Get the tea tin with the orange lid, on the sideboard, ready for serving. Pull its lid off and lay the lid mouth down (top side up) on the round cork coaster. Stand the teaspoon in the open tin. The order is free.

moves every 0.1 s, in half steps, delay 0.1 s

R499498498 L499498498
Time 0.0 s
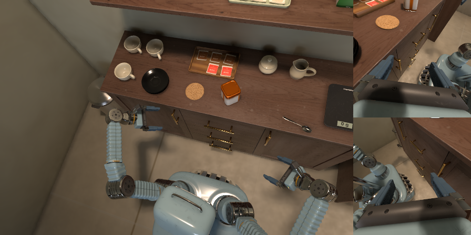C568 R553794293441565547565504576094e547781202 L426794358579560512514501401094e389771272

R499492498 L499492498
R499478498e500482500 L499478498e500482500
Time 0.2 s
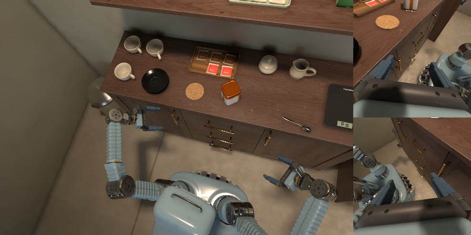C568 R553794293441565547565504576094e547781202 L426794357579560512514501401094e389771272

R500460500e500464500 L500460500e500464500
R500446500e501450502 L500446500e500450500
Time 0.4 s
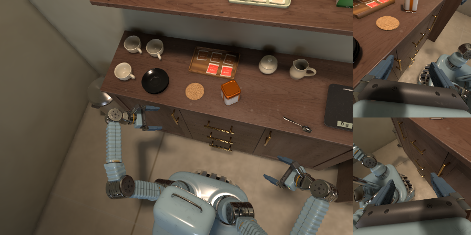C568 R553792293441565547565504576094e547780203 L426792357579560512514501401094e389770272

R500442500e499450503 L500442500e501450502
R499442498e499450503 L499442498e501452502
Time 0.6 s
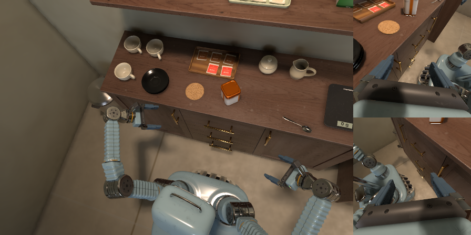C568 R554786293441565547565504576094e547775203 L426786358579560512514501401094e389765272

R499448498e500452500 L499448498e500454500
R499452498e500454500 L499452498e499452498
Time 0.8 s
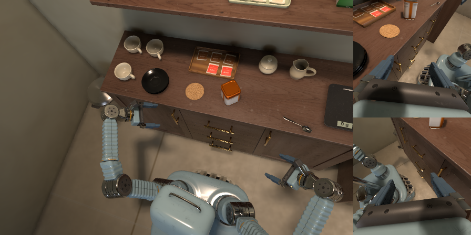C568 R554781293441565547565504576094e547770203 L426781357579560512514501401094e389761272

R500462500e500456496 L500462500e499454498
R500478500e500470496 L500478500e499468498
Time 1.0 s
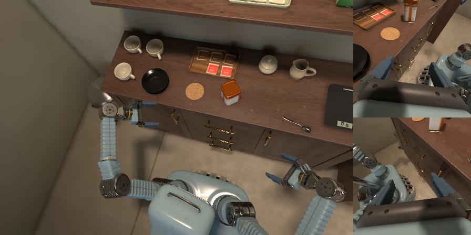C568 R553777293441565547565504576094e547766203 L426777357579560512514501401094e389756272

hold
R499498498
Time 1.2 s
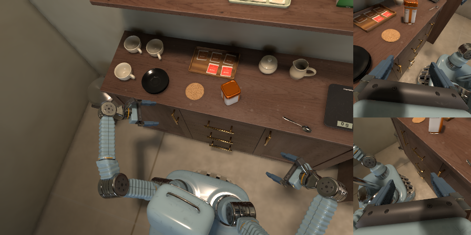C568 R554775293441565547565504576094e547762203 L426775358579560512514501401094e389752272

hold
hold
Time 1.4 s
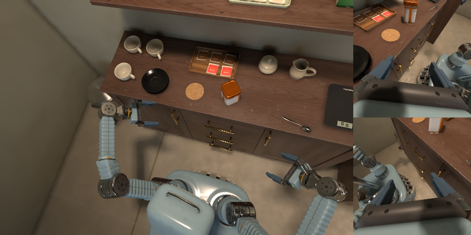C568 R553775293441565547565504576094e547762202 L426776358579560512514501401094e389752272

L499496498
R496498506501502502500 L506496499
R489502520503504503500 L519494503500498500500
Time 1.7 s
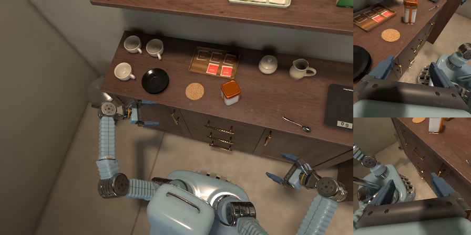C568 R553775293441565547565504576094e547762202 L426775358579560512514501401094e389752272

R480506544507508506500 L542492510500496500500
R468512571513514510500 L569488518501494502500
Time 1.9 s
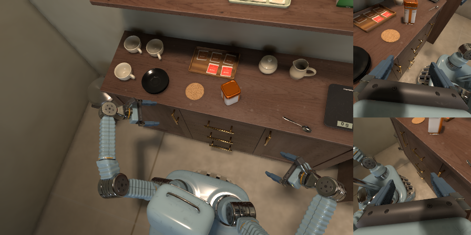C568 R553776295440564548566504575094e546762203 L428775358579560512514501401094e389752272

R458516593515518515500 L590486522499492503500
R453518606518522516500 L602486523499490503500
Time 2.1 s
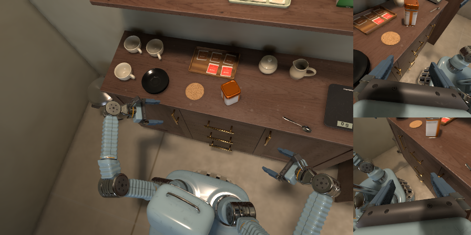C568 R550777301441561553568504573094e546761203 L433774360579560514516501401094e389752273

R451518611520524515500 L607486525500490500500
R451518611522524515500 L608486527500490500500
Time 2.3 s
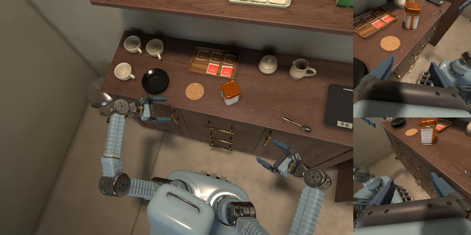C568 R546779311441555559573504568094e546760205 L443773362577561516519501402094e390751274

R452518610522524515500 L608484527501490502500
R453516608523524514500 L608484527501490502500
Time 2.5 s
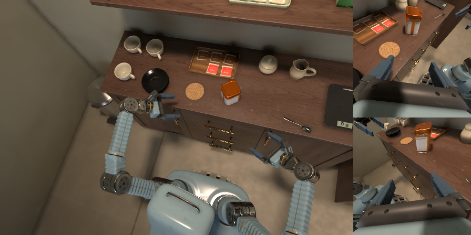C568 R541781322444548567578503563094e547759208 L454772365577562518522500402094e392751277

R452516609525524511500 L610482526501490502500
R452518609525524511500 L608484527500490500500
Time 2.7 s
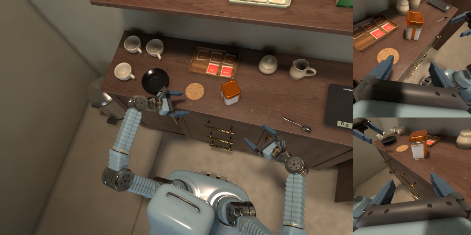C568 R536783333447541574582502557094e548758211 L464771367575563520525501403094e393751282

R456518600522522510500 L600484524500490500500
R463516586519520509500e530494563 L588486521500492500500
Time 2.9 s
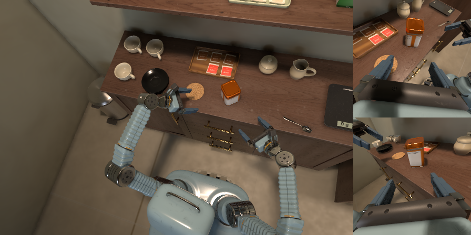C568 R532785343451533581586501551094e550757217 L474770370574563522528500404094e396751287

R470512570516516506500e527496560 L577486516500492500500
R474510560513514505500 L575488517500492500500
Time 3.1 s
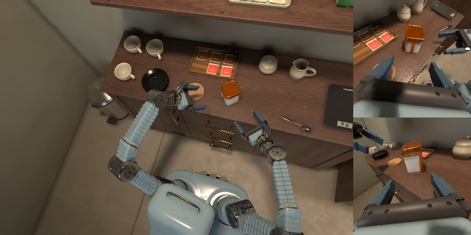C568 R528787352456526586589501546094e553756223 L483769372573563524531500405094e399751292

R479508551512512503500 L583488520500492500500
R486504537510510502500 L583488520500492500500
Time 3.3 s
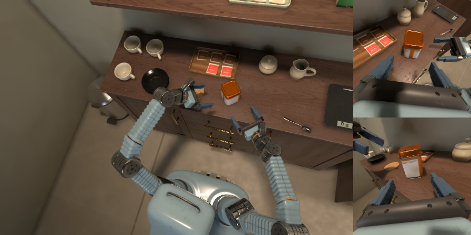C568 R525788358459521589591501542094e555755229 L490768374573564526533500406094e402751296

R491500519 L567488514500494500500
L543490508
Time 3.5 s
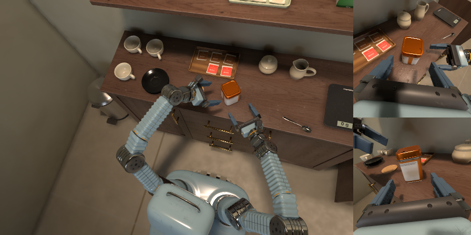C568 R524789363462518591592500539094e553754233 L499767376572564527535500406094e407752301

L519494503
R499496498
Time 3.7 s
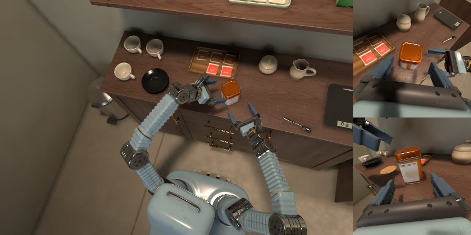C568 R523789363463517591593500538094e552753234 L504767377571564528537500407094e410752304

hold
L497496499
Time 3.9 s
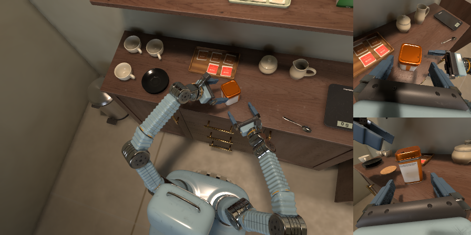C568 R523789363463517591593500538094e552753234 L505767377571564528537500407094e411752305

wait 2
R497496499
R497494497 L497494497
hold
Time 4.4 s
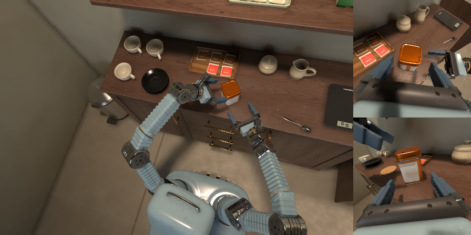C568 R524789363463517591593500538094e552753234 L504766378571564528537500407094e411752305

hold
hold
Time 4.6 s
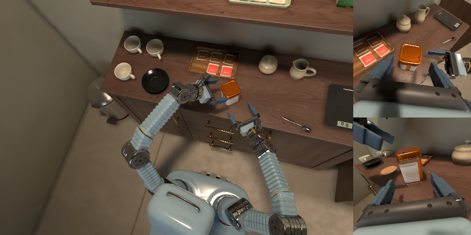C568 R523789363463517591593500538094e553754234 L504766377571564528537500407094e411752304

R494498511 L507500501
R487500525 L516506506
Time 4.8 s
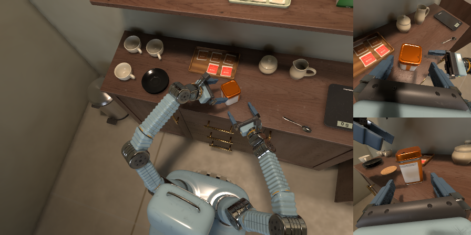C568 R523789363463517591593500538094e553754234 L504766377571564528537500407094e411752304

R479504546 L528512514500498500500
R474504560 L537518519
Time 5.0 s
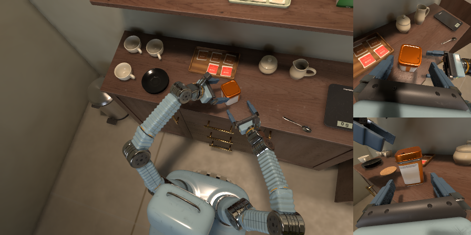C568 R522789367463517591593500538094e551753236 L506767378571564528537500407094e411752305

R471506567 L542520521
R471506567 L541522519501500502500
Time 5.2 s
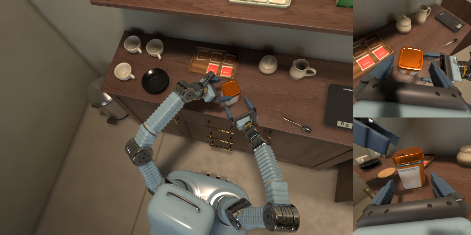C568 R519790373462517591592500538094e548751243 L510769380571564529538500407094e414753308

R474504560 L533520516
R480500548 L526518510
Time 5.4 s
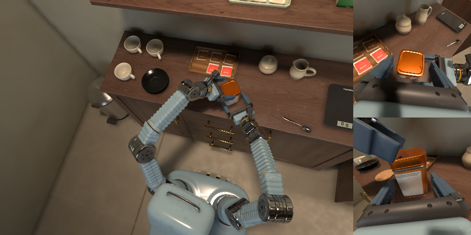C568 R516791380462518591592500538094e544750250 L514772383571565529538500407094e417754310

R486498532500502500500 L517514504
R492496521 L510510502
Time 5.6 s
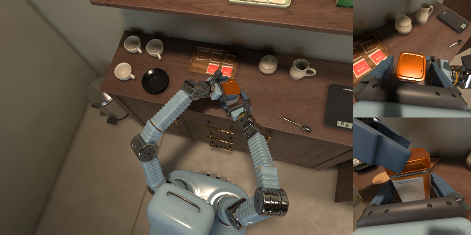C568 R514791384463518591592500538094e541750256 L516774384570565529538500407094e419755312

L503504501
R499496503
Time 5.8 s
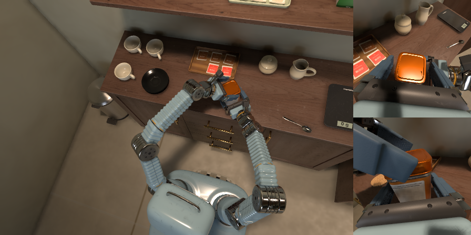C568 R514791386463518591593500537094e539750258 L517775384571565529538500407094e420755312

hold
R499496498502500499460 L499496498500500500472
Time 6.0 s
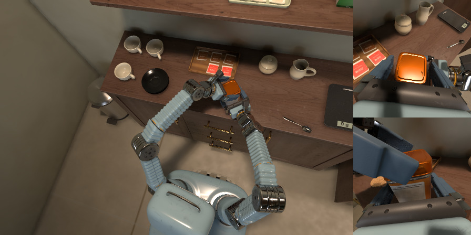C568 R514791386463518591593500537094e539750259 L517775384571565529538500407094e420755313

R499496498502500499460
R499498498500500500460
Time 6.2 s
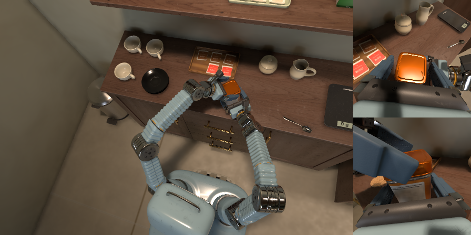C568 R514791386463517591593500537085e539750259 L517775384571565529538500407086e420755313

R499498498500500500460
R499498498500500500490
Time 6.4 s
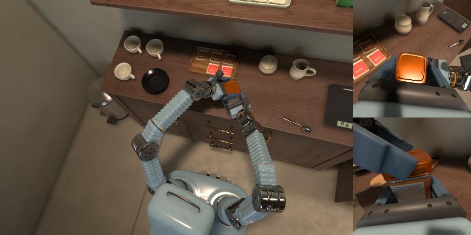C568 R514791386463517591593500537078e539750259 L517775384570565529538500407081e420755313

R499498498500500500490
R499498498500500500490
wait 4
L499492498
L499486498
L499474498
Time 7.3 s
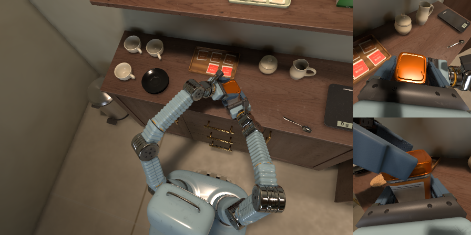C568 R514791386463517591593500537078e539750259 L517775384570565529538500407081e420755313

L499466498
L499464498
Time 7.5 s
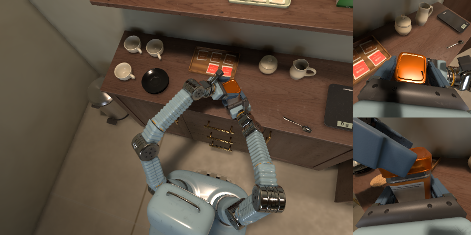C568 R514791386463517591593500537078e539750259 L517773384571565529538500407081e420755313

L499464498
L499476498
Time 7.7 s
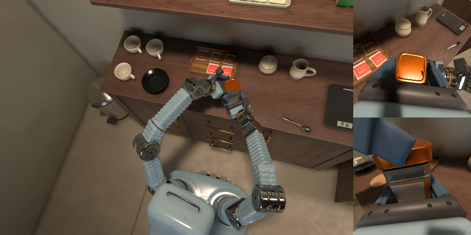C568 R514791386463517591593500537077e539750259 L517770384570565529538500407081e421755313

hold
hold
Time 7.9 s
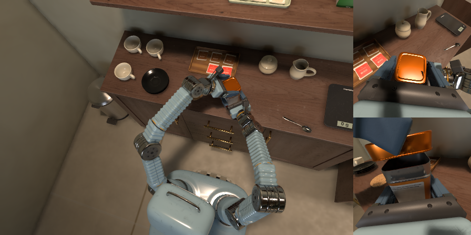C568 R514791386463517591593500537078e539750259 L517767384570565529538500407081e422755313

hold
L499496498
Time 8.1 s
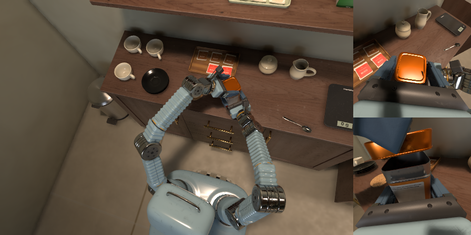C568 R514791386463517591593500537078e539750259 L517767384570565529538500407081e422755313

R499498498500500500516
hold
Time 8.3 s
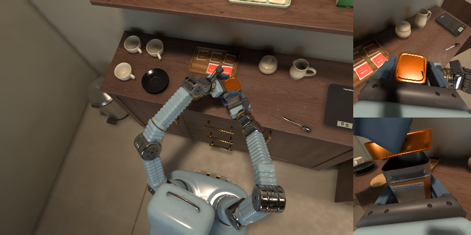C568 R514791386463517591593500537078e539750259 L517767384570565529538500407081e422755313

hold
hold
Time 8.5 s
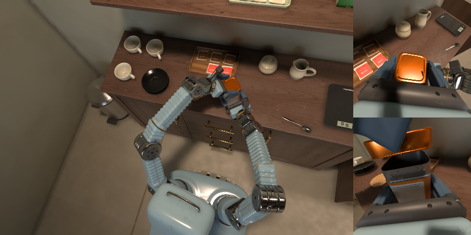C568 R514791386463517591593500537092e539750259 L517767384570565529538500407081e422755313

hold
R501494488 L491498500
R508494474 L477498502
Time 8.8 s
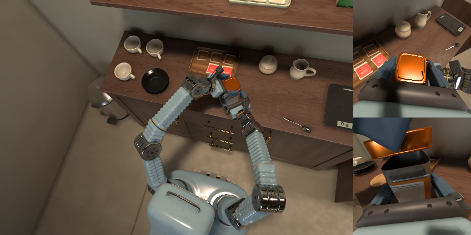C568 R514791386463517591593500537094e539750259 L517767384570565529538500407081e422755313

R520492450 L452498506
R529492426 L428500510
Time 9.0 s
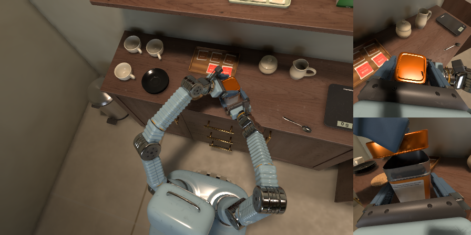C568 R515791384463517591593500537094e540750257 L516767384571565529538500407081e421755313

R539492415497498499500 L411500515
R544492417492496497500 L404500516
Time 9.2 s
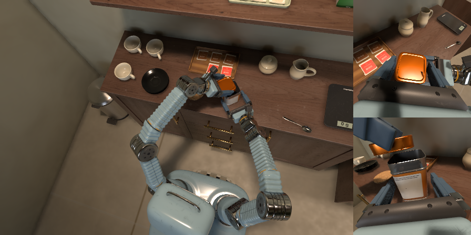C568 R517790378463517591593500537094e544750250 L509767385571565529538500407081e417754311

R545494439487492495500 L412502514
R546494460483490492500 L422506512
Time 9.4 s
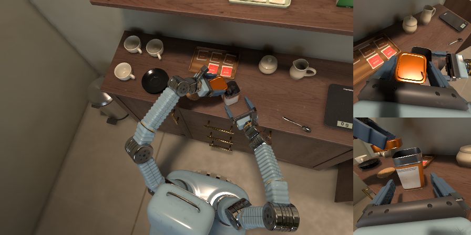C568 R521790370462519591592500538094e549751241 L500768387571564529538500407081e412754309

R549498476480488489500 L430508511
R557500480475486487500 L429516512
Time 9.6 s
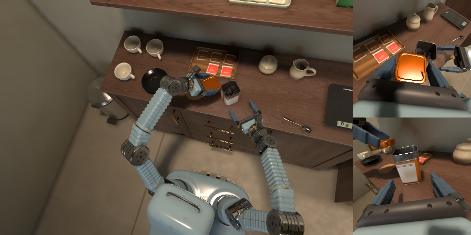C568 R526789365460524588591500541094e551753237 L493768388571564529538500407081e409754307

R564502476471484484500 L426528511
R571504473468484481500 L424544511
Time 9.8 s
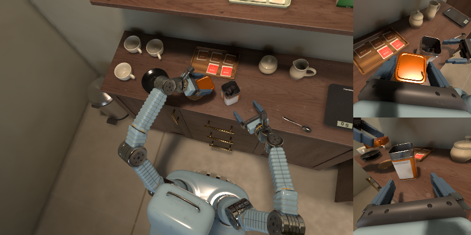C568 R531789364457532585589499545094e551753236 L486770389571565529538500407081e406753306

R577502473467482480500 L424552511
R577502473467482480500 L429554512
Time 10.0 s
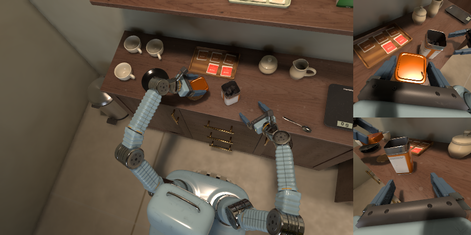C568 R538790361455543578586499550094e551752237 L479774391571564529538500407081e403753303

R577502473469482479500 L432552510
R576500473469482479500 L446542506
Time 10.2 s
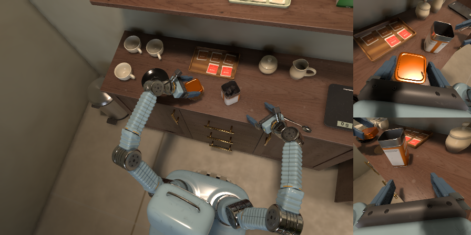C568 R546790359454554570583499555094e550752241 L472779392571564529538500407081e400753301

R576498473471480478460 L460530504
R576498473472480477460 L479514503
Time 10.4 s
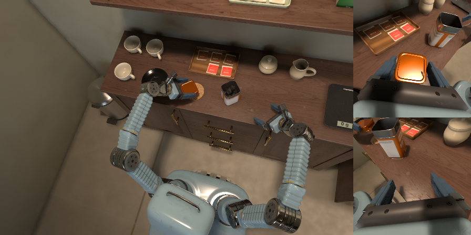C568 R553791356454564561580500560094e549752246 L466784393571564529538500407081e399753300

R577498473472480475460 L489506500
R577496473474480474468
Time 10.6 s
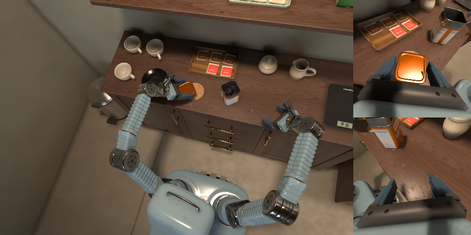C568 R561791353456573552576500565078e548752253 L463786393571565529538500407081e398753300

R578496474474480474500
R578496474475480474500
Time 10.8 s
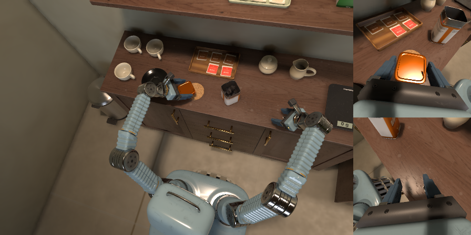C568 R568791351459581542572500570049e548753260 L463787393571565529538500407081e398753300

R573498477477482473500
R561498480481484478500
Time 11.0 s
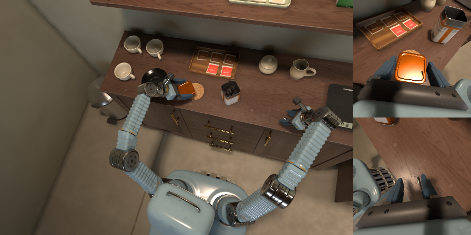C568 R576790348464587533567500574046e549755267 L463787393571565529538500407081e398753300

R544498485486488484500
R525496491493492490500
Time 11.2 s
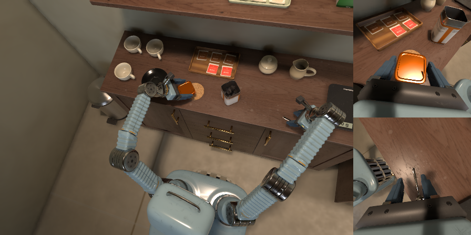C568 R583790346470592525564500577046e550757273 L463787393571565529538500407081e398753300

hold
hold
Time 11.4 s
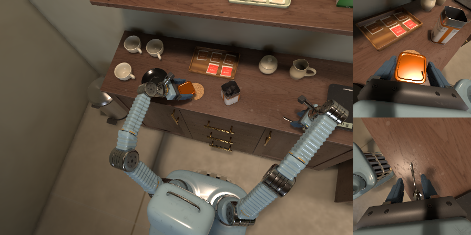C568 R586790345473594521561500579046e551759275 L463787393571565529538500407081e398753300

R497498499
hold
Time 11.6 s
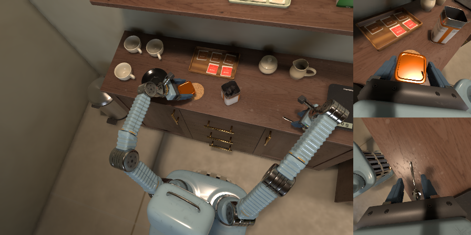C568 R586790345473594521561500579046e551759275 L463787393571565529538500407081e398753300

hold
L508506503
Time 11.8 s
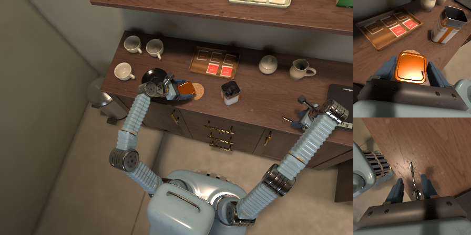C568 R586790345473594521561500579046e551759275 L463787393571565529538500407081e398753300

R498498501 L518518507
R491506508 L533532512
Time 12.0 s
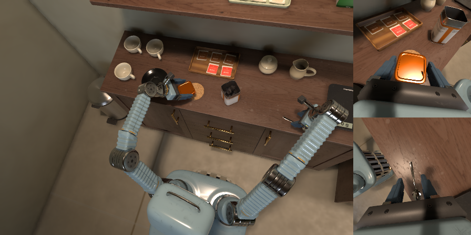C568 R586790345473594521561500579046e551759275 L463787393571565529538500407081e398753300

R480518515500498500500 L539538514
R468532523 L533538512
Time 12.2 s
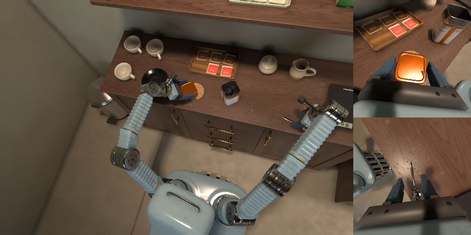C568 R586791346473594521561500579046e551759275 L466790395571565529537500407081e399754302

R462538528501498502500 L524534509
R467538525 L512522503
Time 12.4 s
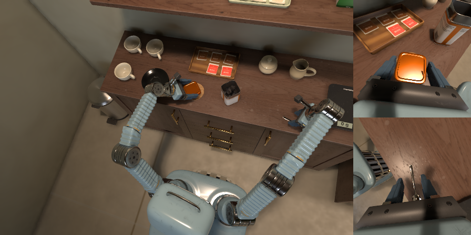C568 R583794348473594521560500580046e550758275 L470794396570565529538500407081e400754304

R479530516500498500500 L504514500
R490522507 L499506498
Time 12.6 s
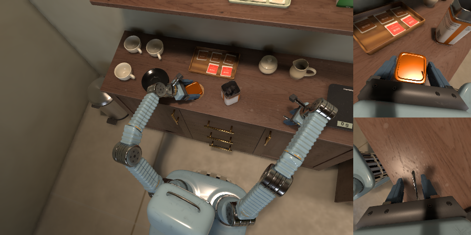C568 R579798351472594521560500580046e549758275 L472797397571565529538500407081e400755306

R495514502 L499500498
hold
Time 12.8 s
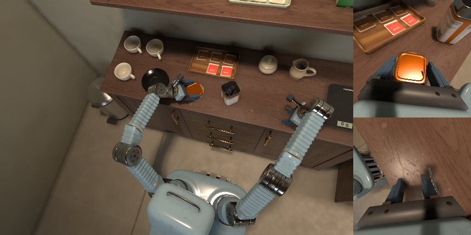C568 R578801352472594520559500581046e548758275 L472798397571565529538501407081e400755306

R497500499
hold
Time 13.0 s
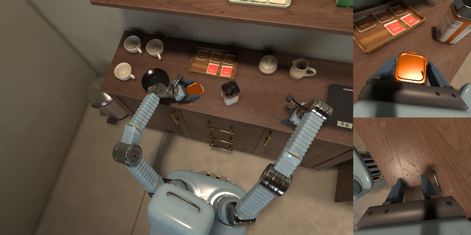C568 R578802352472594520559500581046e548757275 L472798397571565529538501407081e400755306

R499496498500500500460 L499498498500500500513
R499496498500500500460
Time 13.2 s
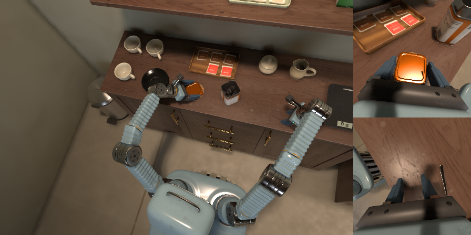C568 R578802352472594520559500581046e548757275 L472798397571565529538501407081e400755306

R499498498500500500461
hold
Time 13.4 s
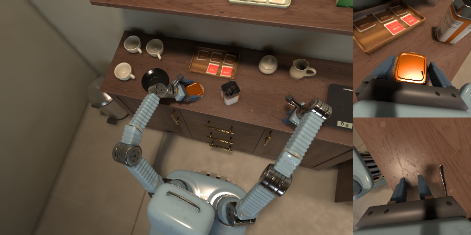C568 R578802352472594520559500581024e548757275 L472798397570565529538500407094e400755306

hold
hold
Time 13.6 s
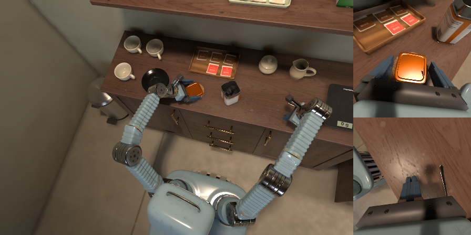C568 R578802352472594520559500581000e548757275 L472798397571565529538500407094e400755306

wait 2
R501488502500500500540 L497488497
R505478507500502500540 L491478495
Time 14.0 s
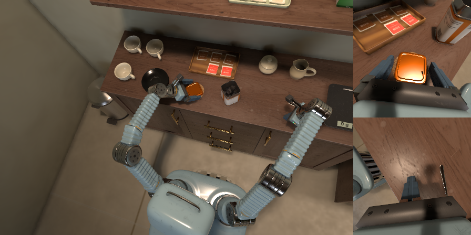C568 R578802352472594520559500581000e548757275 L472798397571565529538500407094e400755306

R513470520503506501540 L483462490499500498500
R522472534504510505531 L473452483501502497500
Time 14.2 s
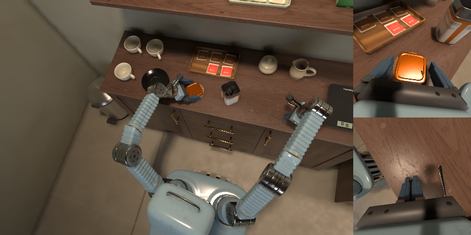C568 R578800352472594520559500580015e548758276 L471797397571565529538500407094e400754305

R530480553507516506500 L463452470502508495500
R534490562508520508500 L454458459503514492500
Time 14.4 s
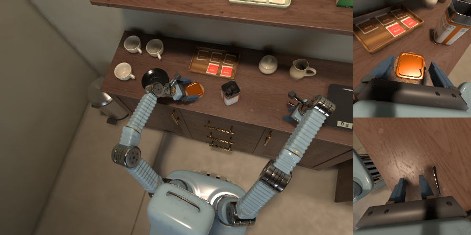C568 R580798356472593522562500579044e549760280 L469792395571564529537500407094e399754303

R533498564508518508500 L448466451502518490500
R528508553507516506500 L448472451501518488500
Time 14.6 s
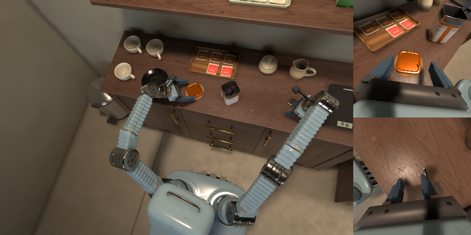C568 R583797361472592526567500574046e552765286 L465789392574562527534500406094e398753299

R518516536504510505500 L458482459502516490500
R508520518 L470488472501512493500
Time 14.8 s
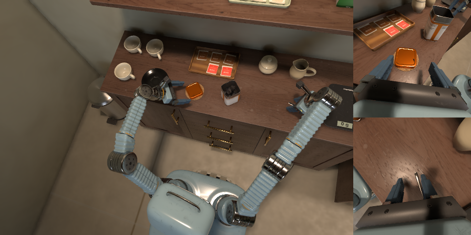C568 R586797367471591529570500571046e556771292 L460786387577559523528500404094e396752296

R502520505 L486492484
R500512500
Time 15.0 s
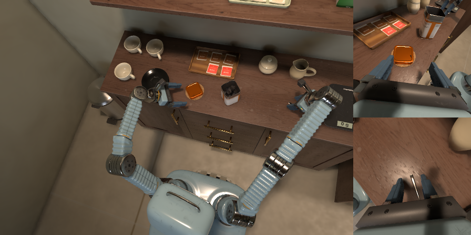C568 R587799369470591530572501569046e557773293 L457785384580557520524500403094e395752294

R499504498
hold
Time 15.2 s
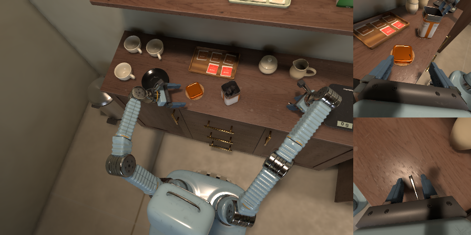C568 R588801369470591530572500570046e556772293 L456784383580557519523500403094e395752293

hold
R499498498500500500460 L499498498
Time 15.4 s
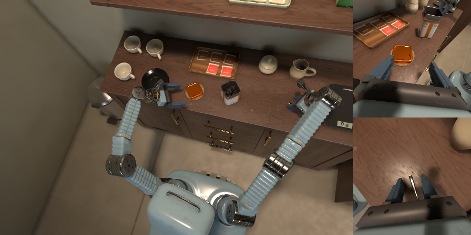C568 R588802369470591530572500569046e556772293 L456784384580557519523500403094e395752293

R499498498500500500460
R499498498500500500460
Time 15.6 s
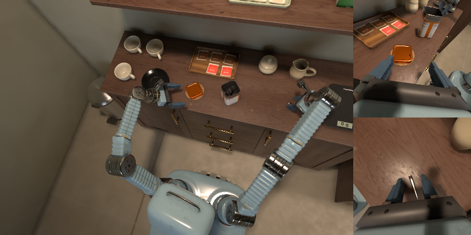C568 R588802369470591530572500569043e556772293 L456785384580557519523500403094e395752293

R499496498500500500471
hold
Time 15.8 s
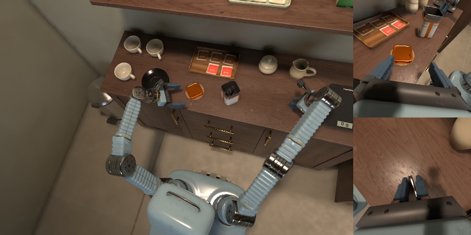C568 R588802370470591530572500569014e556772293 L456785384580557519523500403094e395752293

R500502500
hold
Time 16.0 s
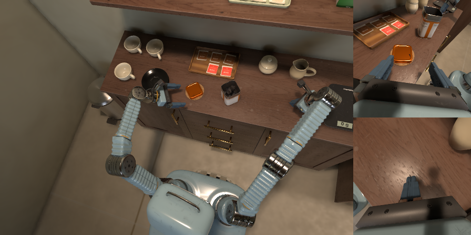C568 R587801369470591530572500570001e556772293 L456785383580557519523500403094e395752293

hold
hold
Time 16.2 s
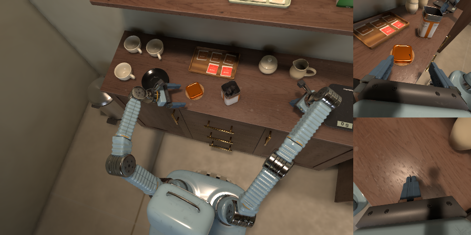C568 R587801369470590531572500570001e556772293 L456785383580557519523500403094e395752293

hold
L500498500
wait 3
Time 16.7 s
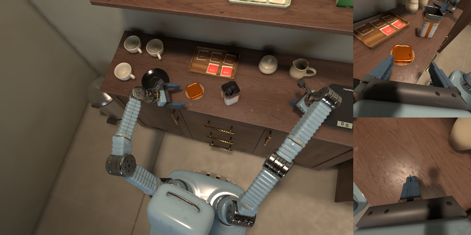C568 R587801369470590531572500570001e556772293 L456785384580557519523500403094e395752294

R496494495
R490480491
R476454491506502504500
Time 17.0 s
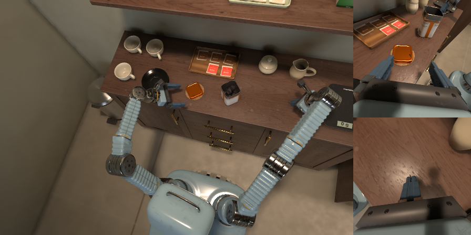C568 R587801369470590530572500570001e556772293 L456785384580557519523500403094e395752294

R463430495510504509500
R448414501518508516500
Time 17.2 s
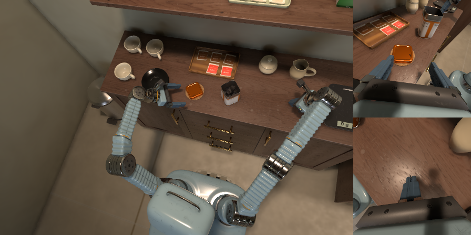C568 R585796369469589533572500569001e555770291 L456785384580557519523500403094e395752294

R439408509522510521500
R434406514526512526500
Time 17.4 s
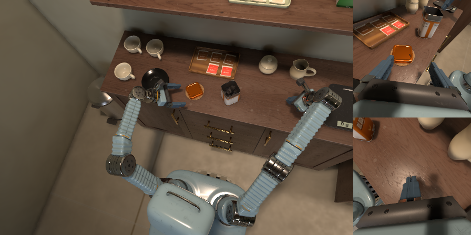C568 R580788369465585539574500567001e554768289 L456785384580557519523500403094e395752293

R432410515529512527500
R434416514528512525500
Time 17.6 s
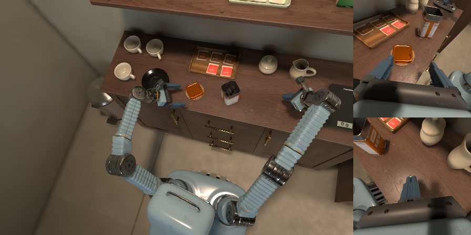C568 R573779371460578548577501564001e552764285 L456785384580557519523500403094e395752294

R434420514528512525500
R435424516528512525500
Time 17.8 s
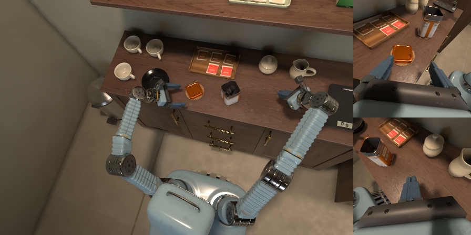C568 R567771372456570556579501561001e550760279 L456785384580557519523500403094e395752294

R437430515530512524500
R438436512530512524500
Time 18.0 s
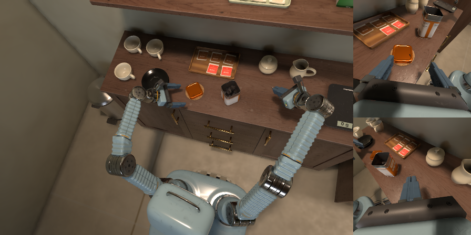C568 R561765374453561564582502558001e548757274 L456785384580557519523500403094e395752294

R438440512532512523500
R438444512531512521500
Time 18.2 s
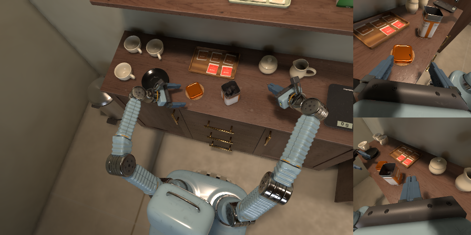C568 R554759375451550571584503555001e547754268 L456785384580557519523500403094e395752294

R438450512531510521500
R438454512531510521500
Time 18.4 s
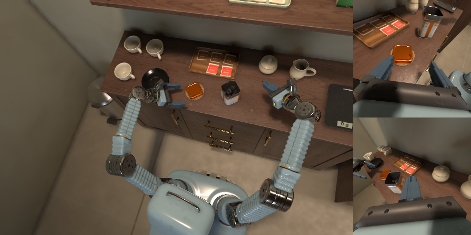C568 R548754377451539578585504552001e546752262 L456785384580557519523500403094e395752294

R439458511531510521500
R438460512533512520500
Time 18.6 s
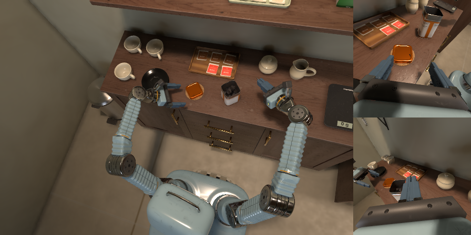C568 R542750378451527583587505550001e546751257 L456785384580557519523500403094e395752294

R439464509533512520500
R439468509532510519500
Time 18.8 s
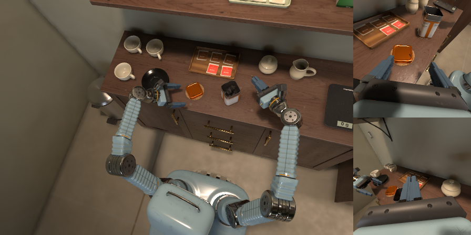C568 R536746379453515587588506547001e546751252 L456785384580557519523500403094e395752294

R440472509532510519500
R440476509534510518500
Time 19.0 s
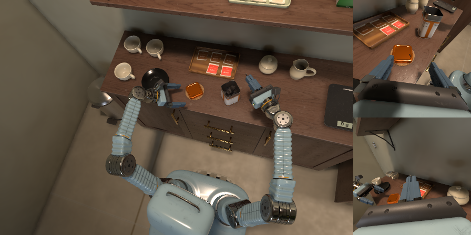C568 R531743381455503589589506545001e546751249 L456785384580557519523500403094e395752294

R438480508534510518500
R438482508534510518500
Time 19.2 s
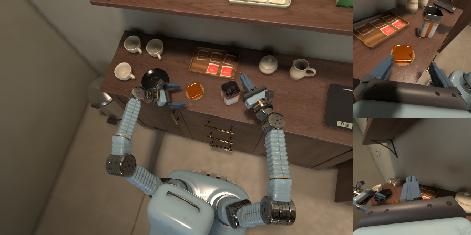C568 R525742381458490590590507543001e546750248 L456785384580557519523500403094e395752294

R442484508534510518500
R454486505530510513500
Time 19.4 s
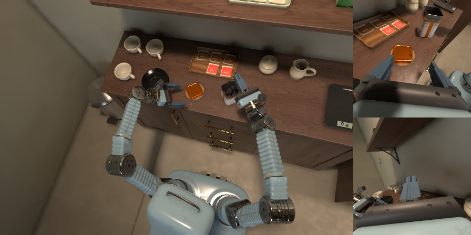C568 R518740382462478590591508541001e545750249 L456785384580557519523500403094e395752294

R471488504522508510500
R485492500511506506500
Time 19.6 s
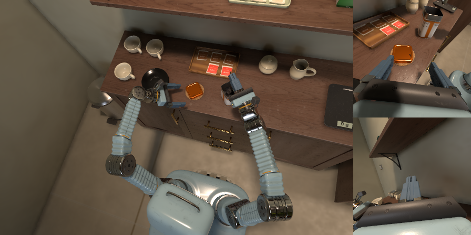C568 R514740383466468588592508538001e544750251 L456785384580557519523500403094e395752294

hold
hold
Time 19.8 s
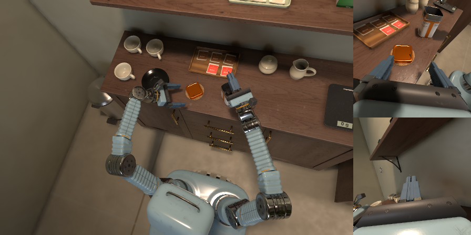C568 R513739383468465588592509537001e543750253 L456785384580557519523500403094e395752294

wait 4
R501496497
hold
hold
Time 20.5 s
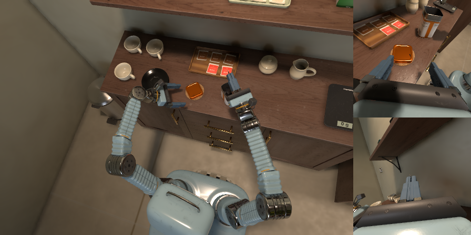C568 R513739383468465588592509537001e543750253 L456785384580557519523500403094e395752294

R507496501505500507500
R513498505510502513500
R519504509513506520500
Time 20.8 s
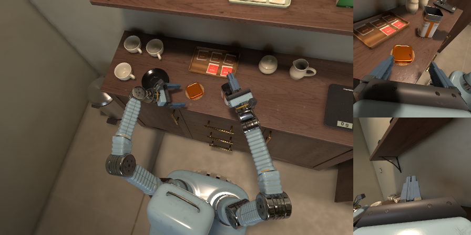C568 R513739383468464588592509537001e543750253 L456785384580557519523500403094e395752294

R524512509514508522500e483500531
R520528506513506519500
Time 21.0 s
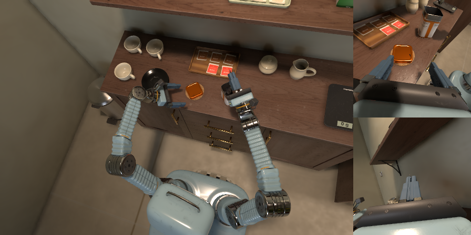C568 R515739384472458586592514536001e542750255 L456785384580557519523500403094e395752294

R512546501
R506558499
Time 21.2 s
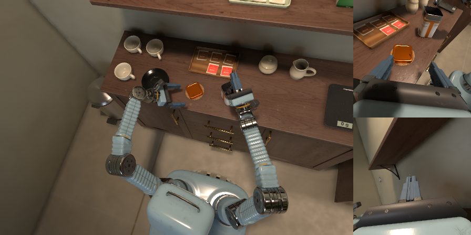C568 R517742385477453585592518535001e540750258 L456785384580557519523500403094e395752294

R504558498501500502500
R501550497
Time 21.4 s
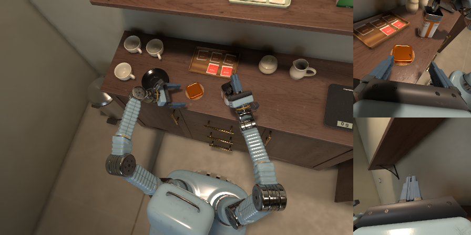C568 R518748385478452585592519535001e540750260 L456785384580557519523500403094e395752294

R501542497
R500536496
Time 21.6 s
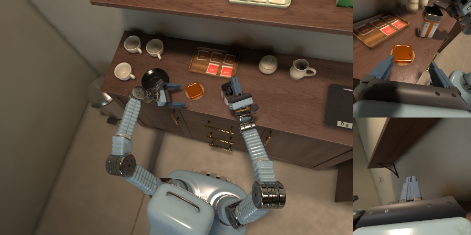C568 R518753385478451585592520535001e540750262 L456785384580557519523500403094e395752294

R500532496
R500526496
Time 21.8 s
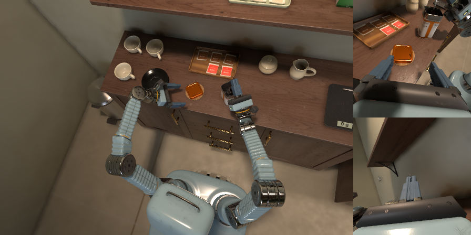C568 R518757385478451585592520535001e539751264 L456785384580557519523500403094e395752294

R501518497
hold
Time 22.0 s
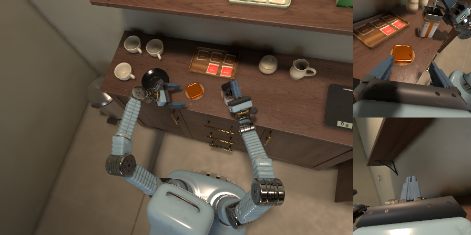C568 R518760385478451585592520535001e539751265 L456785384580557519523500403094e395752294

R499502498
hold
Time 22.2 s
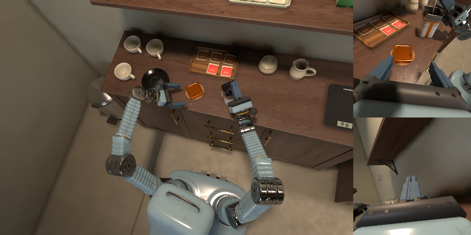C568 R518761385478451585592520535001e539751265 L456785384580557519523500403094e395752294

hold
hold
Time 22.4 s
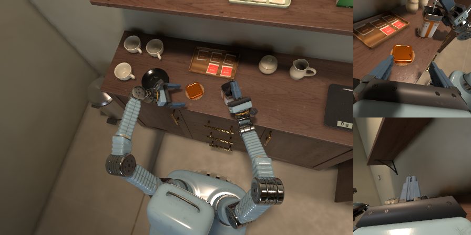C568 R518761385478451585592520535001e539751265 L456785384580557519523500403094e395752294

hold
hold
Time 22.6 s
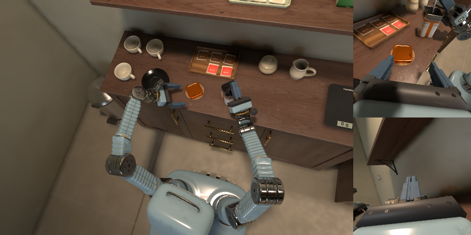C568 R518761385478451585592520535001e539751265 L456785384580557519523500403094e395752294

hold
hold
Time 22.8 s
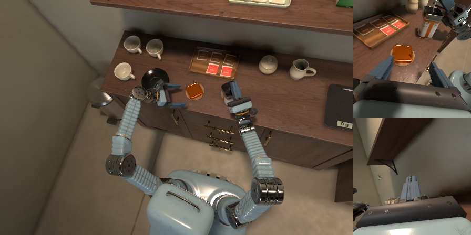C568 R518761385478451585592520535001e539751265 L456785384580557519523500403094e395752294

hold
hold
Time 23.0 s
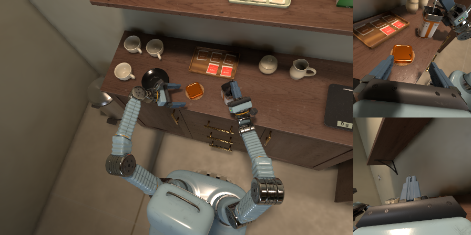C568 R518761385478451585592520535001e539751265 L456785384580557519523500403094e395752294

hold
hold
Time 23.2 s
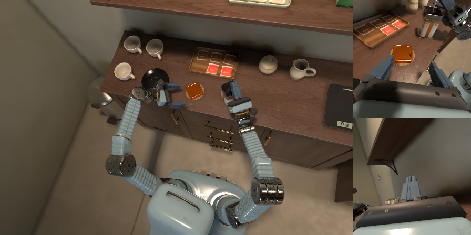C568 R518761385478451585592520535001e539751265 L456785384580557519523500403094e395752294

hold
hold
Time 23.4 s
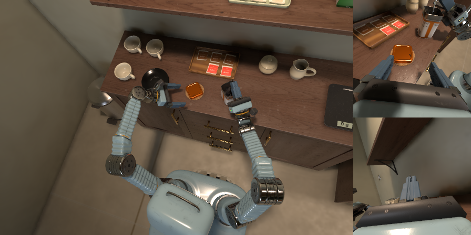C568 R518761385478451585592520535001e539751265 L456785384580557519523500403094e395752294

hold
hold
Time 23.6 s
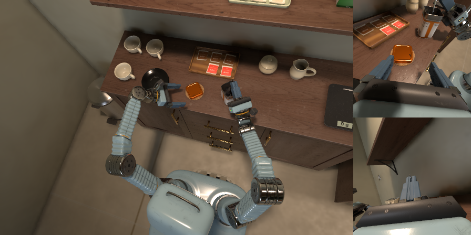C568 R518761385478451585592520535001e539751265 L456785384580557519523500403094e395752294

hold
hold
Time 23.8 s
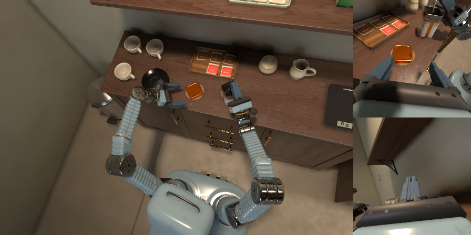C568 R518761385478451585592520535001e539751265 L456785384580557519523500403094e395752294

hold
hold
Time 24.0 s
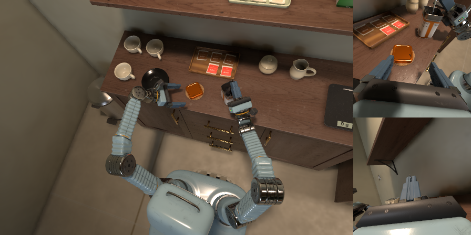C568 R518761385478451585592520535001e539751265 L456785384580557519523500403094e395752294

hold
hold
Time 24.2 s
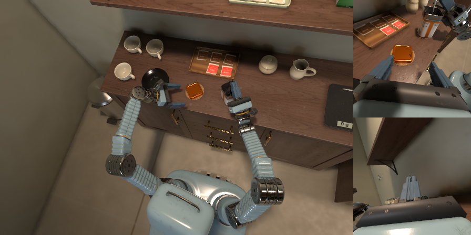C568 R518761385478451585592520535001e539751265 L456785384580557519523500403094e395752294

hold
hold
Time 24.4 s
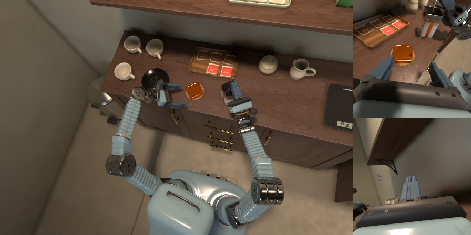C568 R518761385478451585592520535001e539751265 L456785384580557519523500403094e395752294

hold
hold
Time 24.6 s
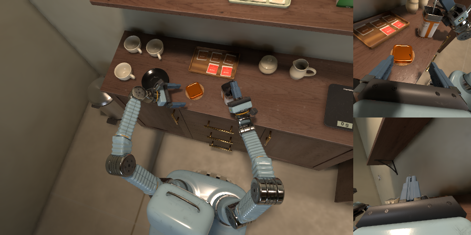C568 R518761385478451585592520535001e539751265 L456785384580557519523500403094e395752294

hold
hold
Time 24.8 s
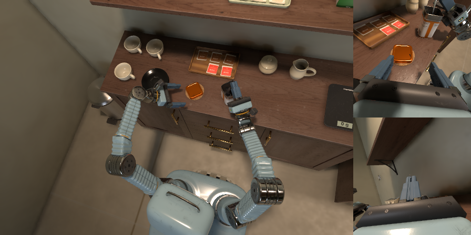C568 R518761385478451585592520535001e539751265 L456785384580557519523500403094e395752294

hold
R501498497500500500529
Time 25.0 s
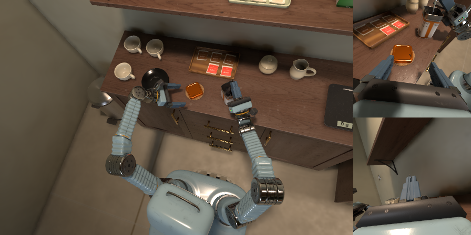C568 R518761385478451585592520535001e539751265 L456785384580557519523500403094e395752294

hold
hold
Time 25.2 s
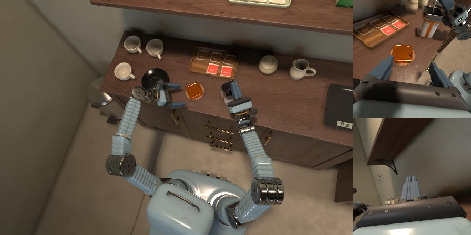C568 R518761385478451585592520535004e539751265 L456785384580557519523500403094e395752294

hold
hold
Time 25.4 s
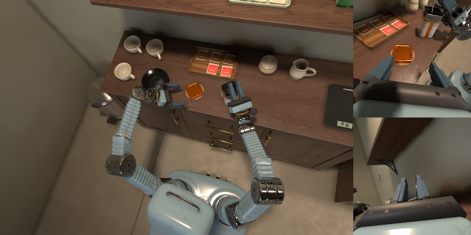C568 R518762385478452585592520535030e539751265 L456785384580557519523500403094e395752294

hold
R501494493
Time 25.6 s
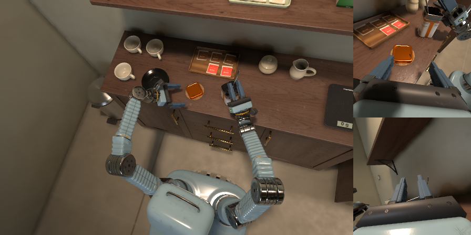C568 R518761385478452585592520535030e539751265 L456785384580557519523500403094e395752294

R504492483
R509488466
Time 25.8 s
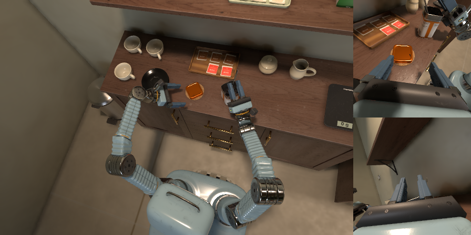C568 R518761385478452585592520535030e539751265 L456785384580557519523500403094e395752294

R512482449
R517480434500500500540
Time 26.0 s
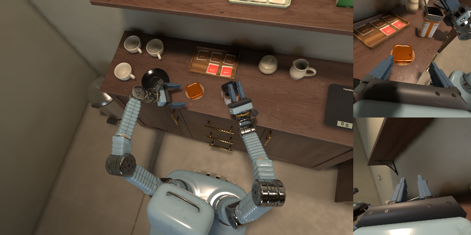C568 R519761382478451585592520535030e540751262 L456785384580557519523500403094e395752294

R521478423500500500540
R523480413500500500540
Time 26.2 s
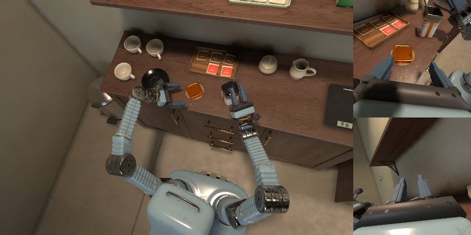C568 R520759376478452585592520535039e543750256 L456785384580557519523500403094e395752294

R524482404500500500540 L501498497
R522486412500500500526
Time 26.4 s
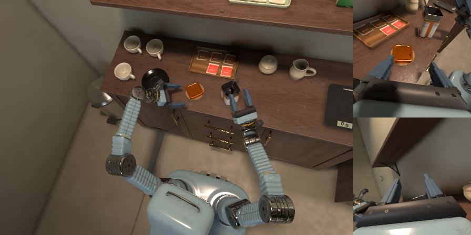C568 R522757368478452585592520535068e546750247 L456785384580557519523500403094e395752294

R518488431
R510492458
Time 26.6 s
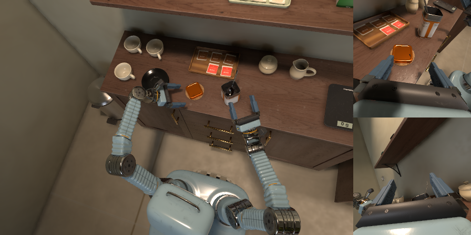C568 R525756359479452585592520535094e549752237 L456785383580557519523500403094e395752294

R505494481
hold
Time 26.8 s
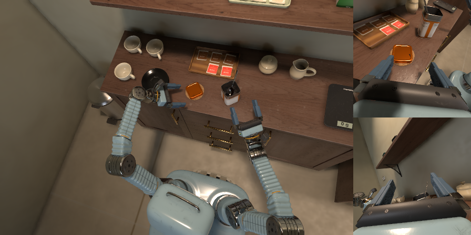C568 R526756355479452585592520535094e550753232 L456785384580557519523500403094e395752294

hold
hold
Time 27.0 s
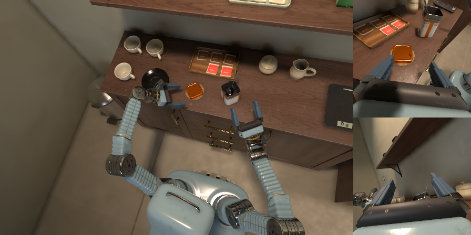C568 R526755354478452585592520535094e550753231 L456785384580557519523500403094e395752294

R499498498
hold
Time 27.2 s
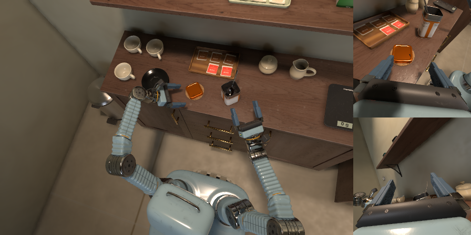C568 R526755354478452585592520535094e550753231 L456785384580557519523500403094e395752294

hold
hold
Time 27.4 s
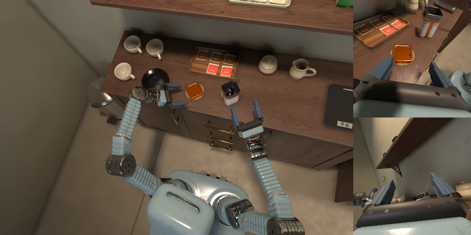C568 R526756354478452585592520535094e550753231 L456785384580557519523500403094e395752294

hold
hold
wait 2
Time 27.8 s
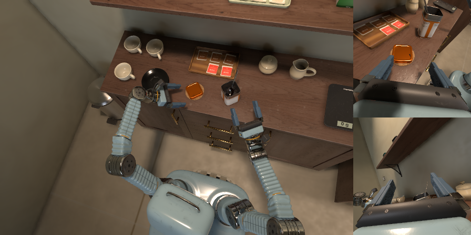C568 R526756354478452585592520535094e550753231 L456785384580557519523500403094e395752294

hold
hold
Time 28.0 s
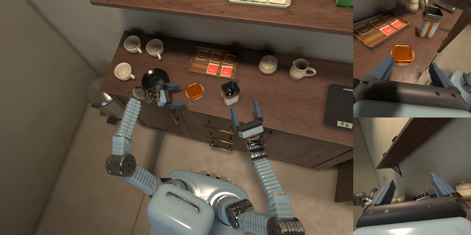C568 R526756354478452585592520535094e550753231 L456785384580557519523500403094e395752294

hold
hold
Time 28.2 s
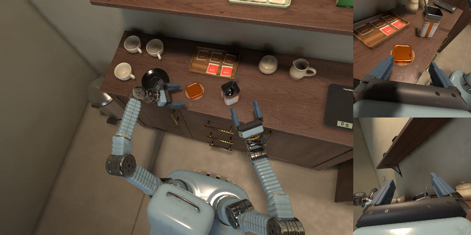C568 R526756354478452585592520535094e550753231 L456785384580557519523500403094e395752294

hold
hold
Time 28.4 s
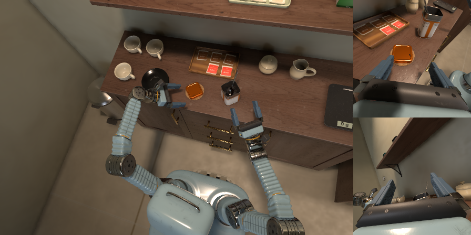C568 R526756354478452585592520535094e550753231 L456785384580557519523500403094e395752294

hold
hold
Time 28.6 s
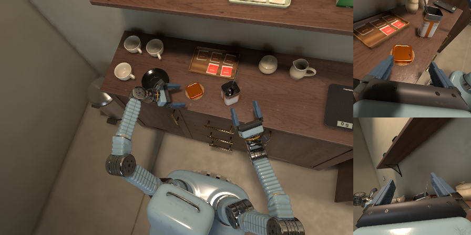C568 R526756354478452585592520535094e550753231 L456785384580557519523500403094e395752294

done
